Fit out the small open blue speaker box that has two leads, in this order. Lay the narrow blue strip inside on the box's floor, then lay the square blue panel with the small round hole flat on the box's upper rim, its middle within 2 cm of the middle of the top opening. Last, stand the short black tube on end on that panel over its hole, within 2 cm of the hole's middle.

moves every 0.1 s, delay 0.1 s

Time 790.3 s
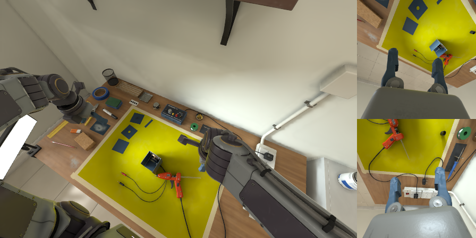C560 R521621279496600505510495599072e546541224 L419608308504600503599496489072e435526250

hold
B498501497
B492505488
B484511475
B476517462
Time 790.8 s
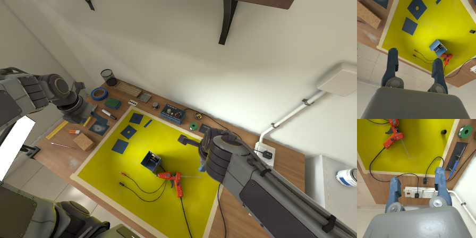C559 R523621278496600505512495599072e547541223 L422608309504600503599496487072e437526250

B469522450
B463527441
B458531433
B455533427
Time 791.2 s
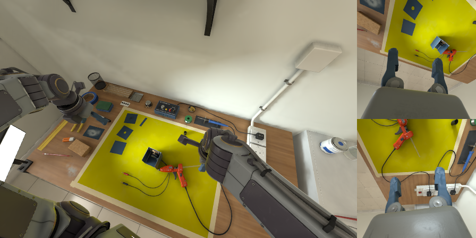C560 R520624281496600505514495599072e545544228 L419611313504600503599496486072e434530255

B453535423
B452536422
B453536422
B455535425
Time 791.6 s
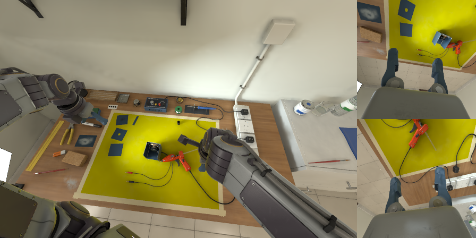C559 R523620281496600505514495599072e549540229 L423607314504600503599496485072e438525256

B457532430
B461529437
B466524445
B473520456
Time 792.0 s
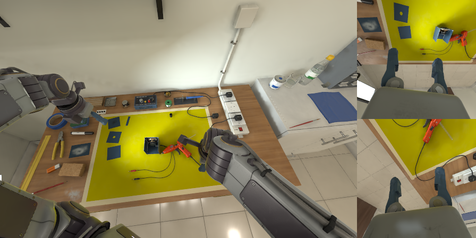C560 R520622275496600505513495599072e545542222 L419609307504600503599496486072e435527249

B480514468
B488508480
B495503492
hold
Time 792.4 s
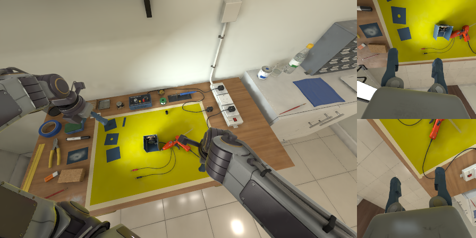C560 R518621279496600505511495599072e543541224 L416608309504600503599496488072e432526251

hold
hold
hold
L499506504503499501460
L497512509507499502460
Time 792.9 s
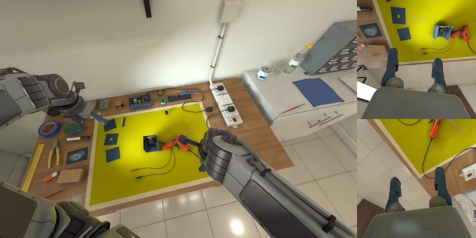C560 R523622279496600505511495599072e548542224 L422609310504600504599496488072e437527252

L496521515513498503460
L494527520517498504500
L493532524520497505460
L492534526522497506462
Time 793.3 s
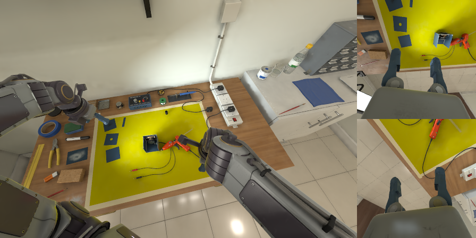C560 R518621279496600505511495599072e543541224 L415614313501599515599500490058e432527253

L492535527523497506500
L492536527524496506500
L492538528523496506500
L491542530521496505500
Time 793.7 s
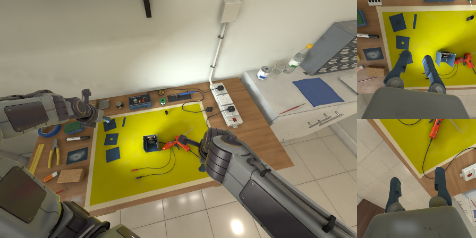C560 R518621279496600505511495599072e543541224 L412627323493591541599509495020e431532264

L490547533515496503500
L489552534507497501500
L490554534496497498500e479545543
L491554531488498496500e468547536
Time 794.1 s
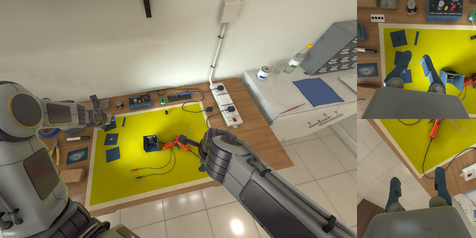C560 R518621279496600505511495599072e543541224 L409640332489584553599513501020e429541276

L491551529482498494500e463549529
L491548527480498493500e465552525
L492543525480498493500e472554521
L493538522481498494500e479555518
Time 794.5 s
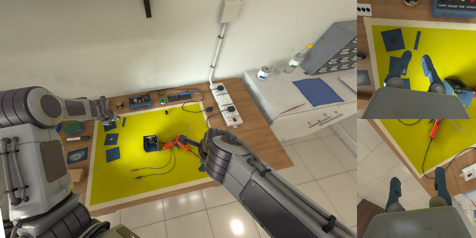C560 R518621279496600505511495599072e543541224 L407660344494594535600507501020e416561289

L493531517485498495500e488548514
L494523513489498496500e492540510
L496515509493499497500e496528506
L498510506495499498500e497520503
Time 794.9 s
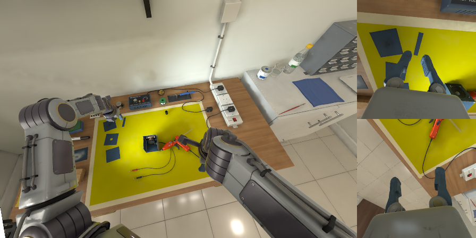C560 R518621279496600505511495599072e543541224 L405669349498598519600502502020e413573292

Le496512501
L499503502
hold
hold
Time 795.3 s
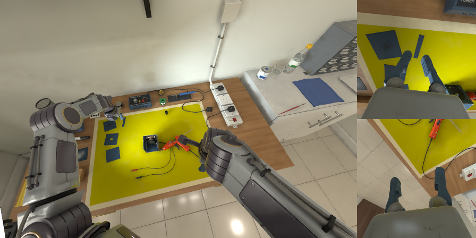C560 R518621279496600505511495599072e543541224 L404671350499599515600500503020e412578293

hold
L502511502
L504521505
L505530507500499500500
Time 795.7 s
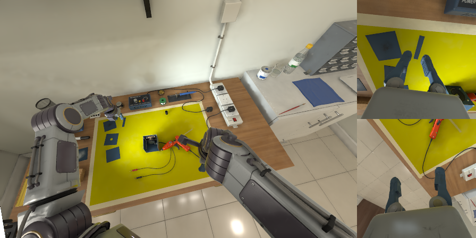C560 R518621279496600505511495599072e543541224 L404673351499599515600500503020e412579293

L505532507
L504527505
L502520502e501523501
L501513501
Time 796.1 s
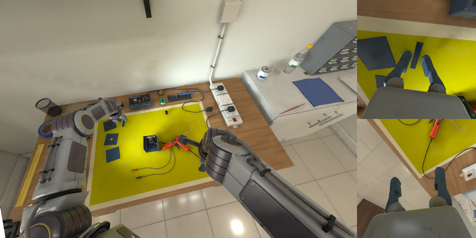C560 R518621279496600505511495599072e543541224 L406683353499599514600500504020e415590295

L500509501
L499506500
hold
hold
hold
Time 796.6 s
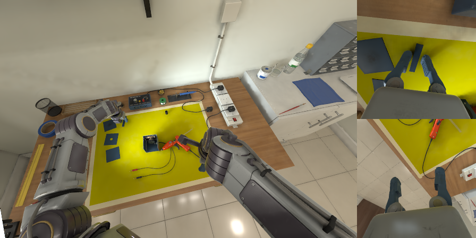C560 R518621279496600505511495599072e543541224 L406684353499599515600500504020e415593295

L499504500500500500490
L499504500500500500490
L499504500500500500490
hold
L501504500501500500491
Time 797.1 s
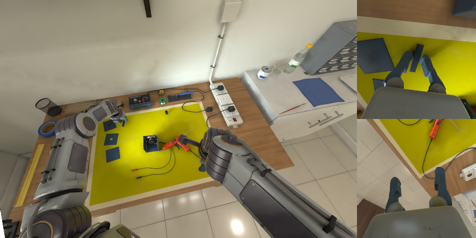C560 R518621279496600505511495599072e543541224 L406684353499599514600500504014e415593295

L501504500501500500497
hold
hold
L500501499
L500497499
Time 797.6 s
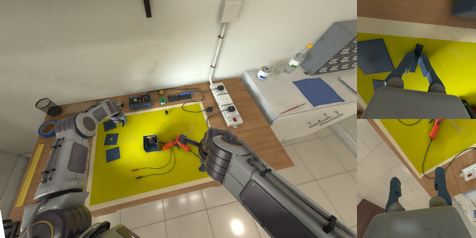C560 R518621279496600505511495599072e543541224 L406685353499599515600500504009e415593295

L500495499
L500493500
hold
hold
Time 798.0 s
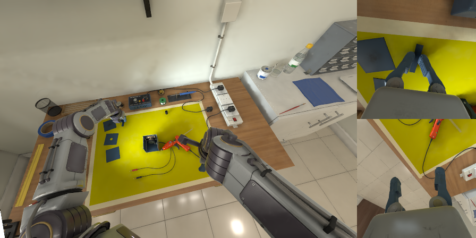C560 R518621279496600505511495599072e543541224 L406683353499599515600500504008e414592295

hold
hold
L502488499500501500500
L505478497502503501500
L510473491505507503500
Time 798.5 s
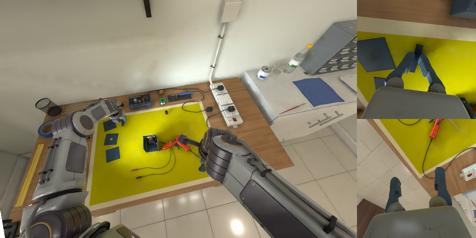C560 R518621279496600505511495599072e543541224 L406682353499599515600500504008e414590295

L515475485509512505500
L520479480511515507500
L523481477512517508500
L525481477513518508500
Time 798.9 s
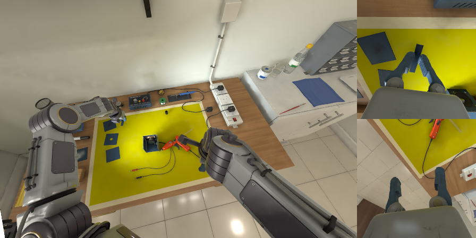C560 R518621279496600505511495599072e543541224 L410674349497597524600505493008e411577292

L525481477513519508500
L525482477513519508500
L525482477513519508500
L525482477513518508500
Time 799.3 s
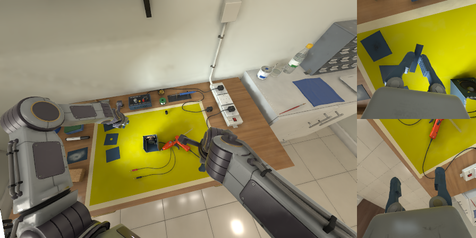C560 R518621279496600505511495599072e543541224 L418668342495592539595516474008e409567289

L526482477513518508500
L526482476512519508500
L527483475511519509500
L528487473508520510500
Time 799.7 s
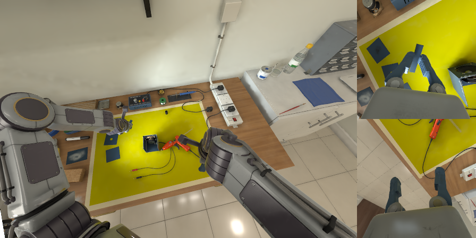C560 R518621279496600505511495599072e543541224 L426662334496585553586530459008e410560286

L530491472504520511500
L530496471499519513500
L529500470495518514500
L528503470491516515500
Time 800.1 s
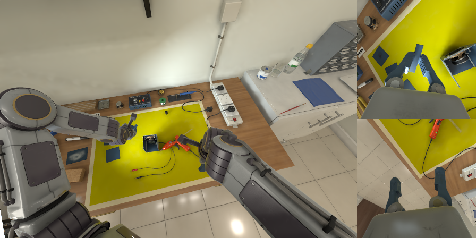C560 R518621279496600505511495599072e543541224 L436658325499581559571542443008e416556286

L527505471489515515500
L527506472489514516500
L527506472489514516500
L527506471488514516500
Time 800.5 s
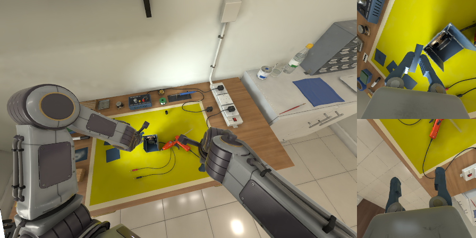C560 R518621279496600505511495599072e543541224 L446659314493587550549546426008e436553287

L526506471488514516500
L525506473489514515500
L523506475490513514500
L519504479491511511500
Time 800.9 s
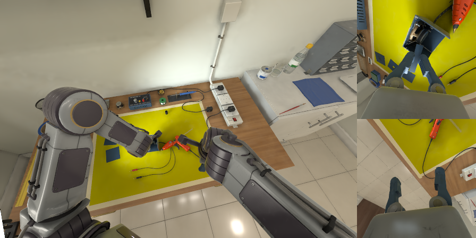C560 R518621279496600505511495599072e543541224 L453661306486590541530544415008e447554285

L514503484493508509500
L510502489495505506500
L506501493497503504500
L504501496
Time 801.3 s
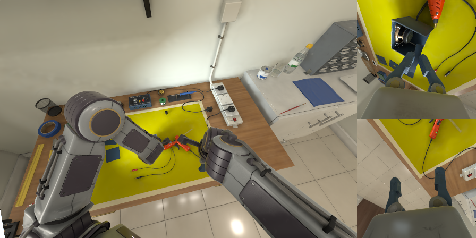C560 R518621279496600505511495599072e543541224 L459662300479591535516539409008e456555283

L502500499499501501500
L501500500
L500500500
hold
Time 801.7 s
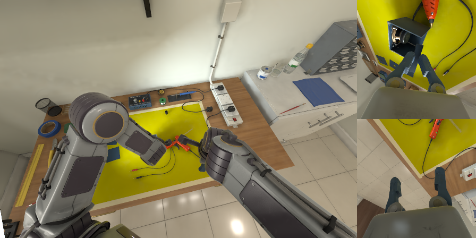C560 R518621279496600505511495599072e543541224 L460662299478591534514538408008e457555282

hold
L501503501501500497500
L503506501502500494500
L503512503503500493500
L503518505503500494500
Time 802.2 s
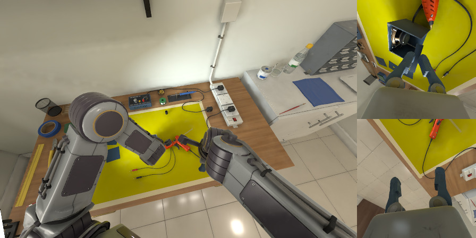C560 R518621279496600505511495599072e543541224 L460663300481592535515538409008e456555283

L501526510503501495500
L499531513503501497500
L498531512503502496500
L498526509503503494500
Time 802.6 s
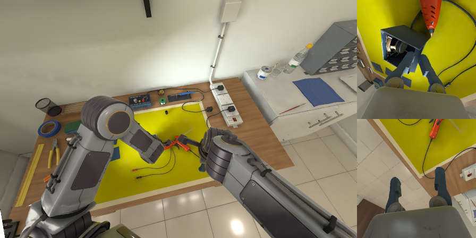C560 R518621279496600505511495599072e543541224 L461672303486591538517540410008e457562287

L499522507503504491500
L499518505503504491500
L499513504503504492500
L499508502503503493500
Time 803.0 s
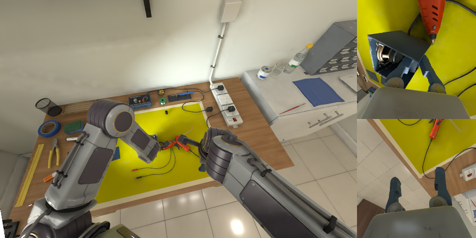C560 R518621279496600505511495599072e543541224 L460679305495591541517542411008e454570291

L499505502502503494500
L500503501501502494500
L500502501501502495500
L500502500501502495500
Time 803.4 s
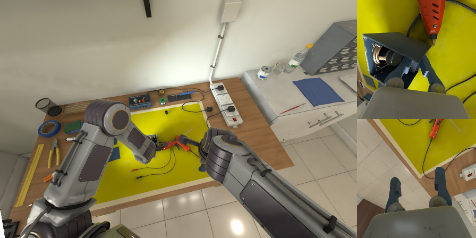C560 R518621279496600505511495599072e543541224 L460681306504590544517543411008e450572293

L500502500501502495500
L500502500501503495500
L500501500501503495500
L500501500501503495500
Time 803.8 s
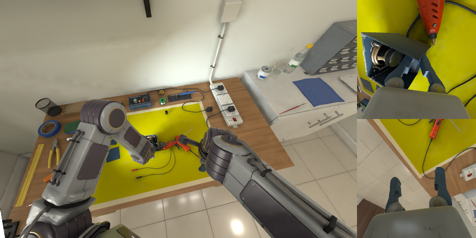C560 R518621279496600505511495599072e543541224 L460682306509589544517543411008e447573294

L500502500500502495500
L499502500500502495500
hold
hold
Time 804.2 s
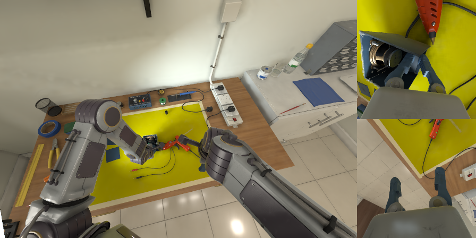C560 R518621279496600505511495599072e543541224 L460682306515588545517542411008e444573295

hold
hold
L500500500500500500506
hold
hold
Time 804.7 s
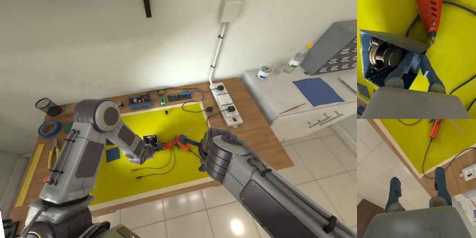C560 R518621279496600505511495599072e543541224 L460682306516588545517542411008e442574295

hold
L501499499
L501492497
L501482494
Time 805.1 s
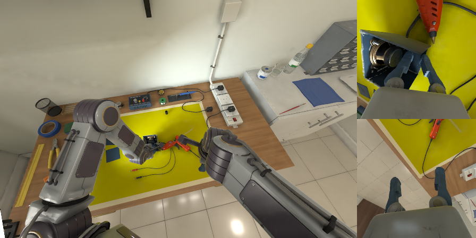C560 R518621279496600505511495599072e543541224 L460682306516588545517542411014e442573295

L502470491
L502462489
L502461489499500500500e499461484
L501465490
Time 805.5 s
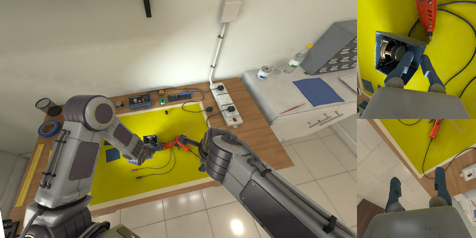C560 R518621279496600505511495599072e543541224 L461674303516588545517542411014e441566293

L501473492
L501481494
L501488497
L500493499
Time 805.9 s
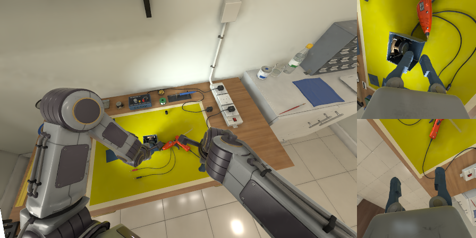C560 R518621279496600505511495599072e543541224 L461664300516588544517541411014e441555287

L500496499
hold
hold
hold
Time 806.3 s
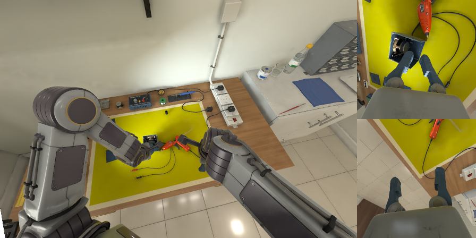C560 R518621279496600505511495599072e543541224 L461662300516588544517541411014e441554287

L489498504498500502540
L476495509497500504540
L459492515495499507540
L447490518494499508540
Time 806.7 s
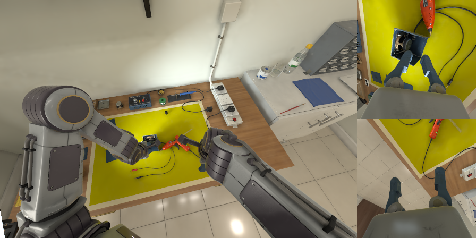C560 R518621279496600505511495599072e543541224 L457661301514590542516540410021e438553286

L439492520492499509540
L434495521491500508538
L432501522489501506500
L432508522488502503500
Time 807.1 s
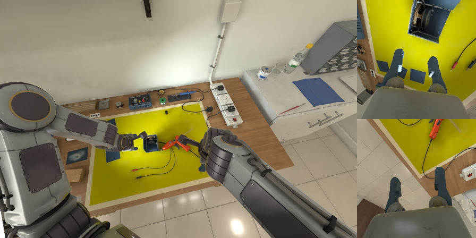C560 R518621279496600505511495599072e543541224 L437659308505594534513533407056e422548282

L433515522487503499500
L435522521486504497500
L438526520485505495500
L441527518485505494500
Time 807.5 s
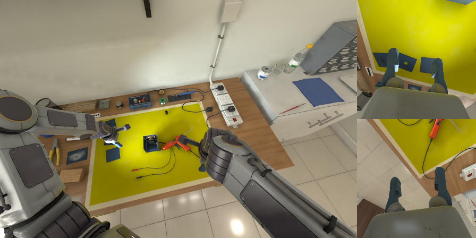C560 R518621279496600505511495599072e543541224 L413665316508598517509516402072e407555282

L448524516487504495500
L457519513490503496500
L470513509493502497500
L481509506496501498500
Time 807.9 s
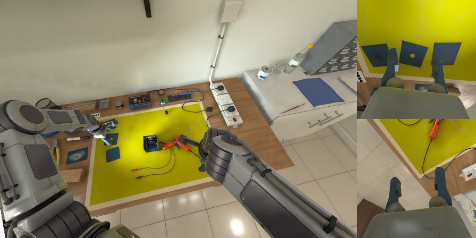C560 R518621279496600505511495599072e543541224 L399672321513599504506503400072e402565284

L489505503498501499500
L494503502
hold
L499501501
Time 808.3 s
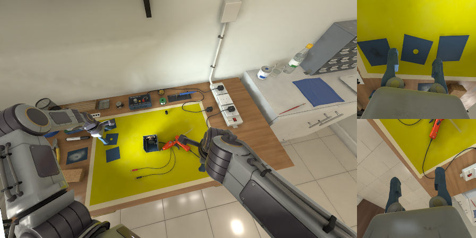C560 R518621279496600505511495599072e543541224 L395674322515599501505500400072e400569285

hold
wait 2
L501509499
L502517499499499500500
L502524498
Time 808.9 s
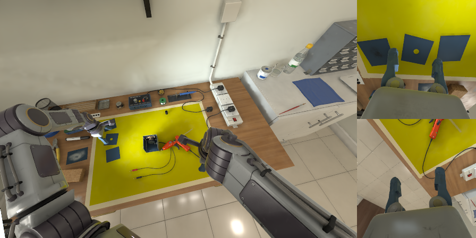C560 R518621279496600505511495599072e543541224 L395674322515599501505500400072e400570285

L502526498
L501522498501499500500
L500516499
L500511500
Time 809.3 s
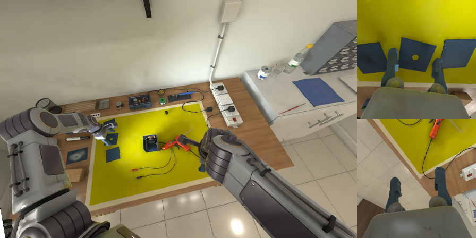C560 R518621279496600505511495599072e543541224 L395682321515599500506499400072e400577287

L500508500
L500505500500500500500
L500503500
hold
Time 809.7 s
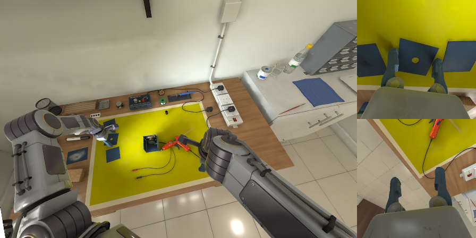C560 R518621279496600505511495599072e543541224 L395685321515599501506500400072e400579288

hold
L500503500500500500493
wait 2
L500503500500500500504
L500501499
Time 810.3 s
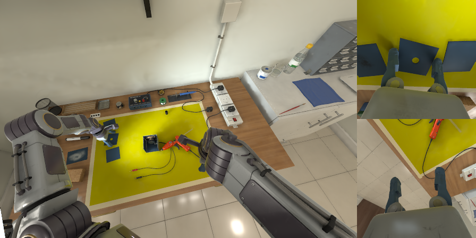C560 R518621279496600505511495599072e543541224 L395685321515599501506500400070e400579288

L501492499
L504480499
L516467498500499500500
L530460496499498500500
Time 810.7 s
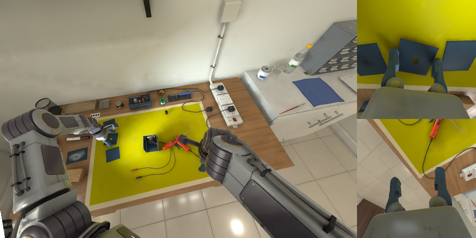C560 R518621279496600505511495599072e543541224 L396683321515599501506500400069e400577287

L545459493499497500500
L554461491499496500500
L560465490499496500500
L564470490499496500500
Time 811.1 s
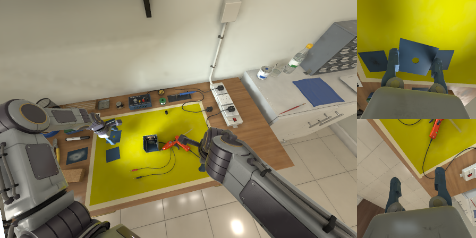C560 R518621279496600505511495599072e543541224 L408670320515599502509500400069e404563285

L567477490499496500500
L569483489499495500500
L570491489500495500500
L569496489500495500500
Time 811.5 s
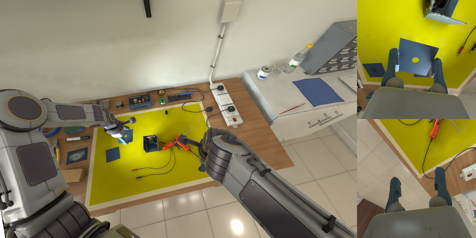C560 R518621279496600505511495599072e543541224 L429662317514599502514500401069e412555284

L564500490500495499500
L556501491500496499500
L542501493500497499500
L530501495500498499500
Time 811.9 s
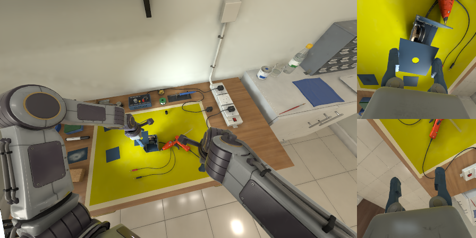C560 R518621279496600505511495599072e543541224 L450661313514599503520500402069e423554287

L518501497
L510501498500499500500
L505500500
hold
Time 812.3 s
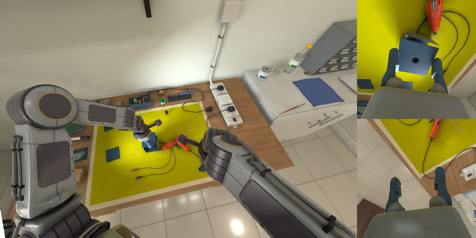C560 R518621279496600505511495599072e543541224 L458661312515599503522500402069e428555288

hold
L500500500
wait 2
L500506500500500499500
L499512500
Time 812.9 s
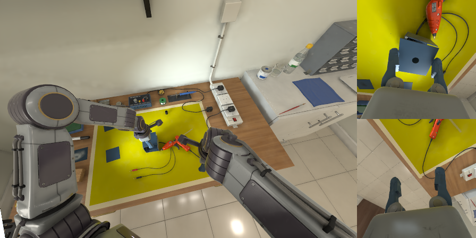C560 R518621279496600505511495599072e543541224 L459661312514599503522500402069e428555288

L499515500500499499500
L499514500
L500509500
L500505500
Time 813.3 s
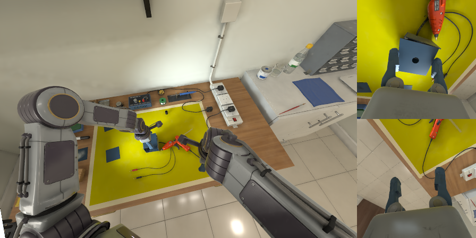C560 R518621279496600505511495599072e543541224 L459666312515599503523500403069e428558289

hold
hold
hold
L500500500500500500510
hold
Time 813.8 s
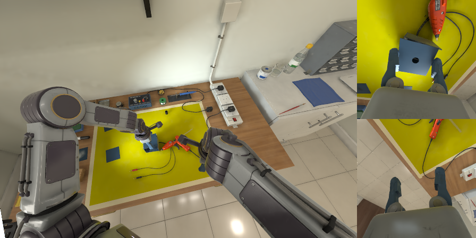C560 R518621279496600505511495599072e543541224 L459667312515599503523500403069e428559290

L500499500
L500491500
L500484500
L500481500
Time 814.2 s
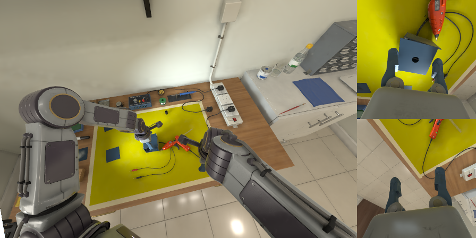C560 R518621279496600505511495599072e543541224 L459665312515599503523500403072e428558290

L500483500
L500487500e500490494
L500492500e501493496
L500496500e502496498
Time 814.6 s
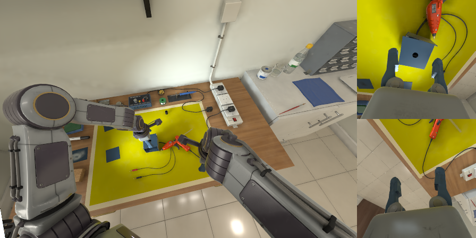C560 R518621279496600505511495599072e543541224 L459660312516599504523500403072e427554287

hold
hold
hold
L502500506501497498465
L504500513503494496500
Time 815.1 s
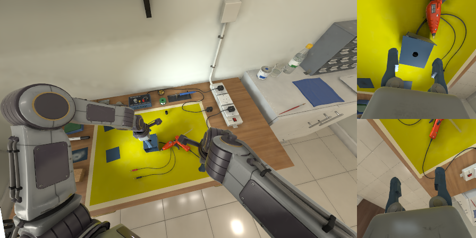C560 R518621279496600505511495599072e543541224 L459659312515599503523500403072e427553287

L506500522504489494500
L508499529506486492500
L510499534507483491500
L510499537508482490500
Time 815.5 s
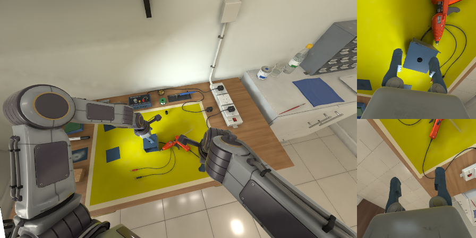C560 R518621279496600505511495599072e543541224 L460659318520598509533502405051e426555288

L511499538508481490500
L511499539508480490500
L511499539508480490500
L511499539509480490500
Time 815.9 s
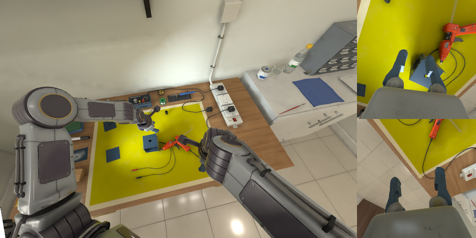C560 R518621279496600505511495599072e543541224 L464659330527594522552505415037e424559290

L510499539509480490500
L510499539509480489500
L510499539509480489500
L510500539509481489500
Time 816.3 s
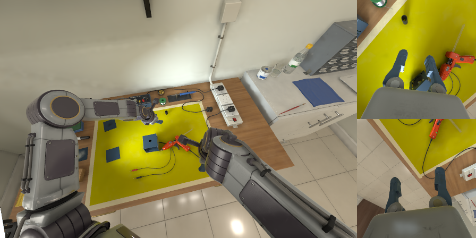C560 R518621279496600505511495599072e543541224 L468659343531588537570505429037e424565292

L510505540508481490500
L511512541508482490500
L510522536506486493500
L508529529505491495500
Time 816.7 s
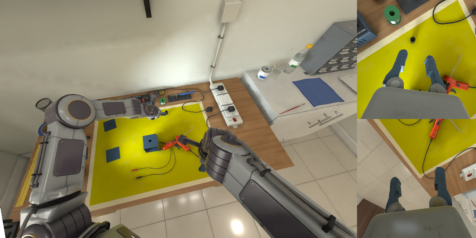C560 R518621279496600505511495599072e543541224 L471660356531580551584502446037e427572295

L505528519
L503523511
L502515506
L501509503
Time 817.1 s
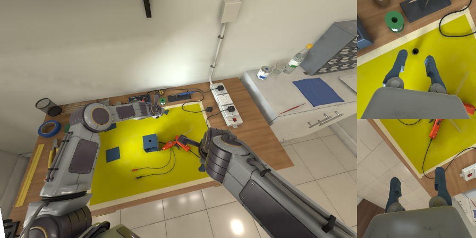C560 R518621279496600505511495599072e543541224 L473669364530577556588500453037e432583297

L501505502
L500502501
hold
hold
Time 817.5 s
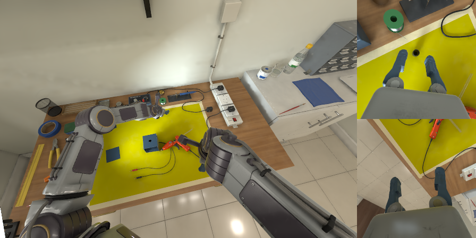C560 R518621279496600505511495599072e543541224 L473671365530577557588500453037e434586297

L502509502500499500500
L504517504
L506524506
L506525507
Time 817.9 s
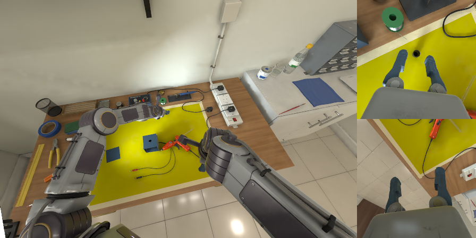C560 R518621279496600505511495599072e543541224 L474674366530577557588500453037e435588297

L505522506
L504517504
L503511502
L502507502
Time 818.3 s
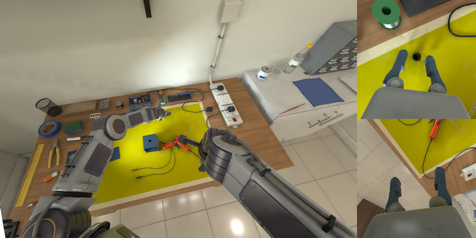C560 R518621279496600505511495599072e543541224 L475681368530577557588500453037e439597297

hold
hold
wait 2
L500500500500500500477
hold
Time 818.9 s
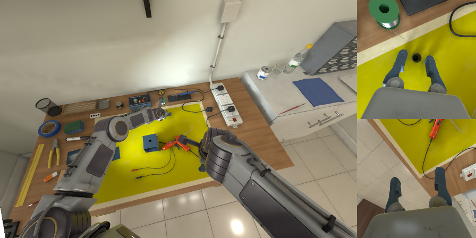C560 R518621279496600505511495599072e543541224 L476683368530577557589500454037e440599296

hold
hold
hold
hold
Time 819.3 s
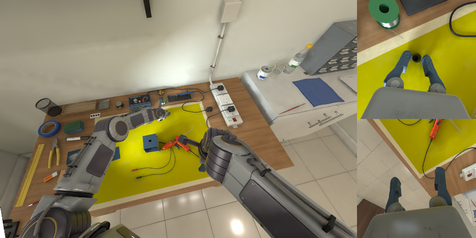C560 R518621279496600505511495599072e543541224 L476683368530577557589500454018e440599296

hold
hold
L500494500500500500496
L500484499
L499470499
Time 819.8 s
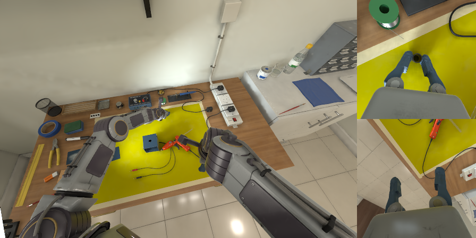C560 R518621279496600505511495599072e543541224 L476682368530576557589500454017e440599296

L499457498
L497448493499502500500e485449501
L495444485499504500500
L490451472499508500500
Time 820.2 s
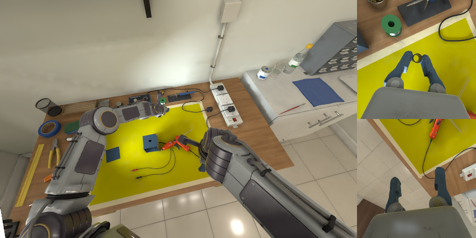C560 R518621279496600505511495599072e543541224 L475666366531576557588500452017e434582297

L485466457499513500500
L482482445499517500500
L481494438499520500500
L481501436499521500500
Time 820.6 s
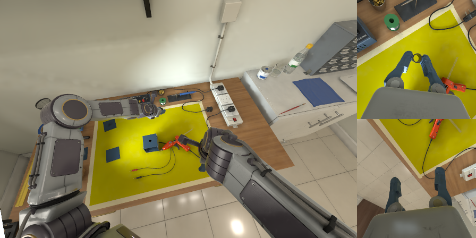C560 R518621279496600505511495599072e543541224 L471657353538576552581500441017e424570294

L480504435499521500500
L480505435499521500500e460492483
L480505436499521499500e463495482
L482505441499519499500e467497483
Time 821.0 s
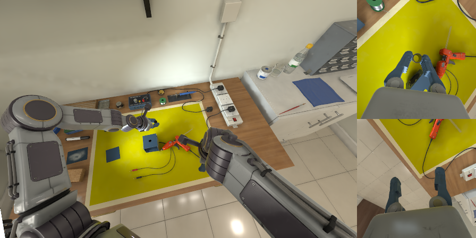C560 R518621279496600505511495599072e543541224 L464657332548577542565501424017e410566289

L484505448499517499500
L488504459500513499500
L491503470500510500500
L494502480500507500500
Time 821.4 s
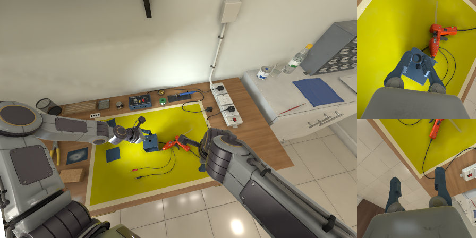C560 R518621279496600505511495599072e543541224 L459659316556576533550500414017e400565284

L497501488
L498501494
hold
hold
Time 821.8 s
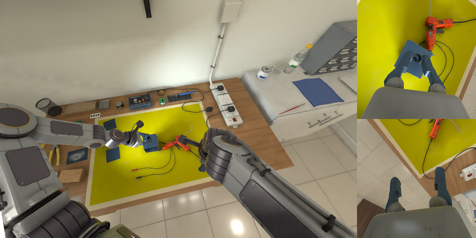C560 R518621279496600505511495599072e543541224 L458659312557576530546500411017e398565282

hold
L500505500
L500510499
L500513499
L500512500
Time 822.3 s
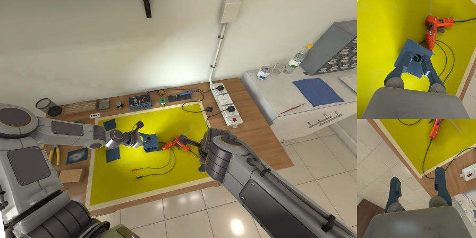C560 R518621279496600505511495599072e543541224 L458661312557577530546500411017e398566282

L500507500
hold
L500501500
hold
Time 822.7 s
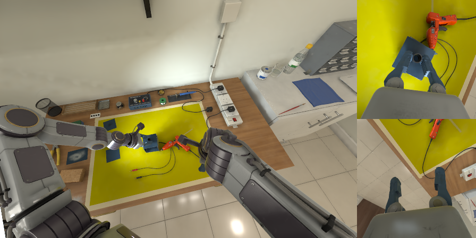C560 R518621279496600505511495599072e543541224 L457664312557577530546500411017e398569284

hold
hold
L500500500500500500526
hold
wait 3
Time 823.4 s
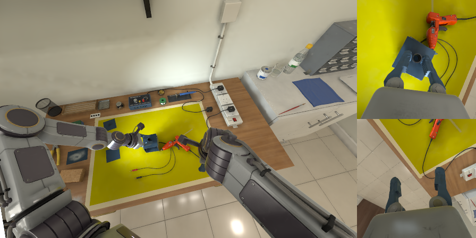C560 R518621279496600505511495599072e543541224 L457664312557577530546500411027e398569284

hold
hold
hold
L498494499
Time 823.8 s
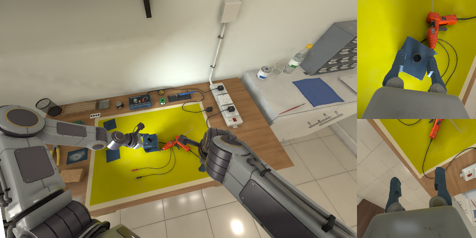C560 R518621279496600505511495599072e543541224 L457664312557577530546500411043e398569284

L496483498
L494471497
L492462496
L492462496
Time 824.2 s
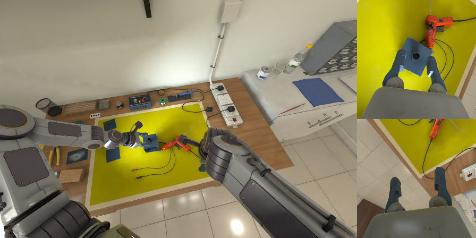C560 R518621279496600505511495599072e543541224 L456658311557576530546500411043e397565281

L493468497e503469481
L496478498e507476487
L498486499e510482493
L499493499e508489497
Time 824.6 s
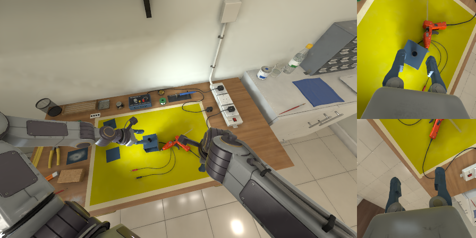C560 R518621279496600505511495599072e543541224 L454648310557577530546500411043e398553274

hold
hold
hold
hold
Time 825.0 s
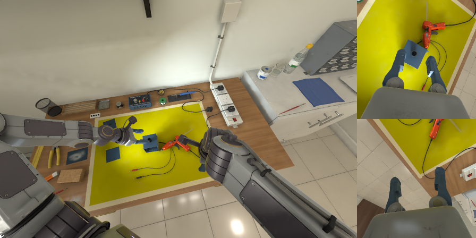C560 R518621279496600505511495599072e543541224 L454646310557577530546500411043e399552274

hold
hold
hold
hold
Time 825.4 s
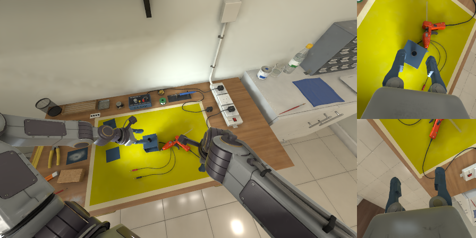C560 R518621279496600505511495599072e543541224 L454646310557577530546500411043e399552274

hold
hold
hold
hold
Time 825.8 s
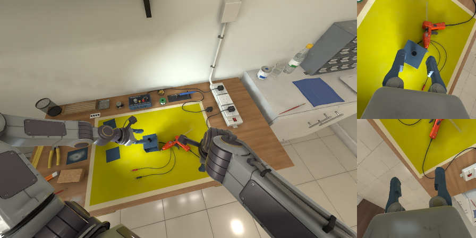C560 R518621279496600505511495599072e543541224 L454646310557577530546500411043e399552274

done
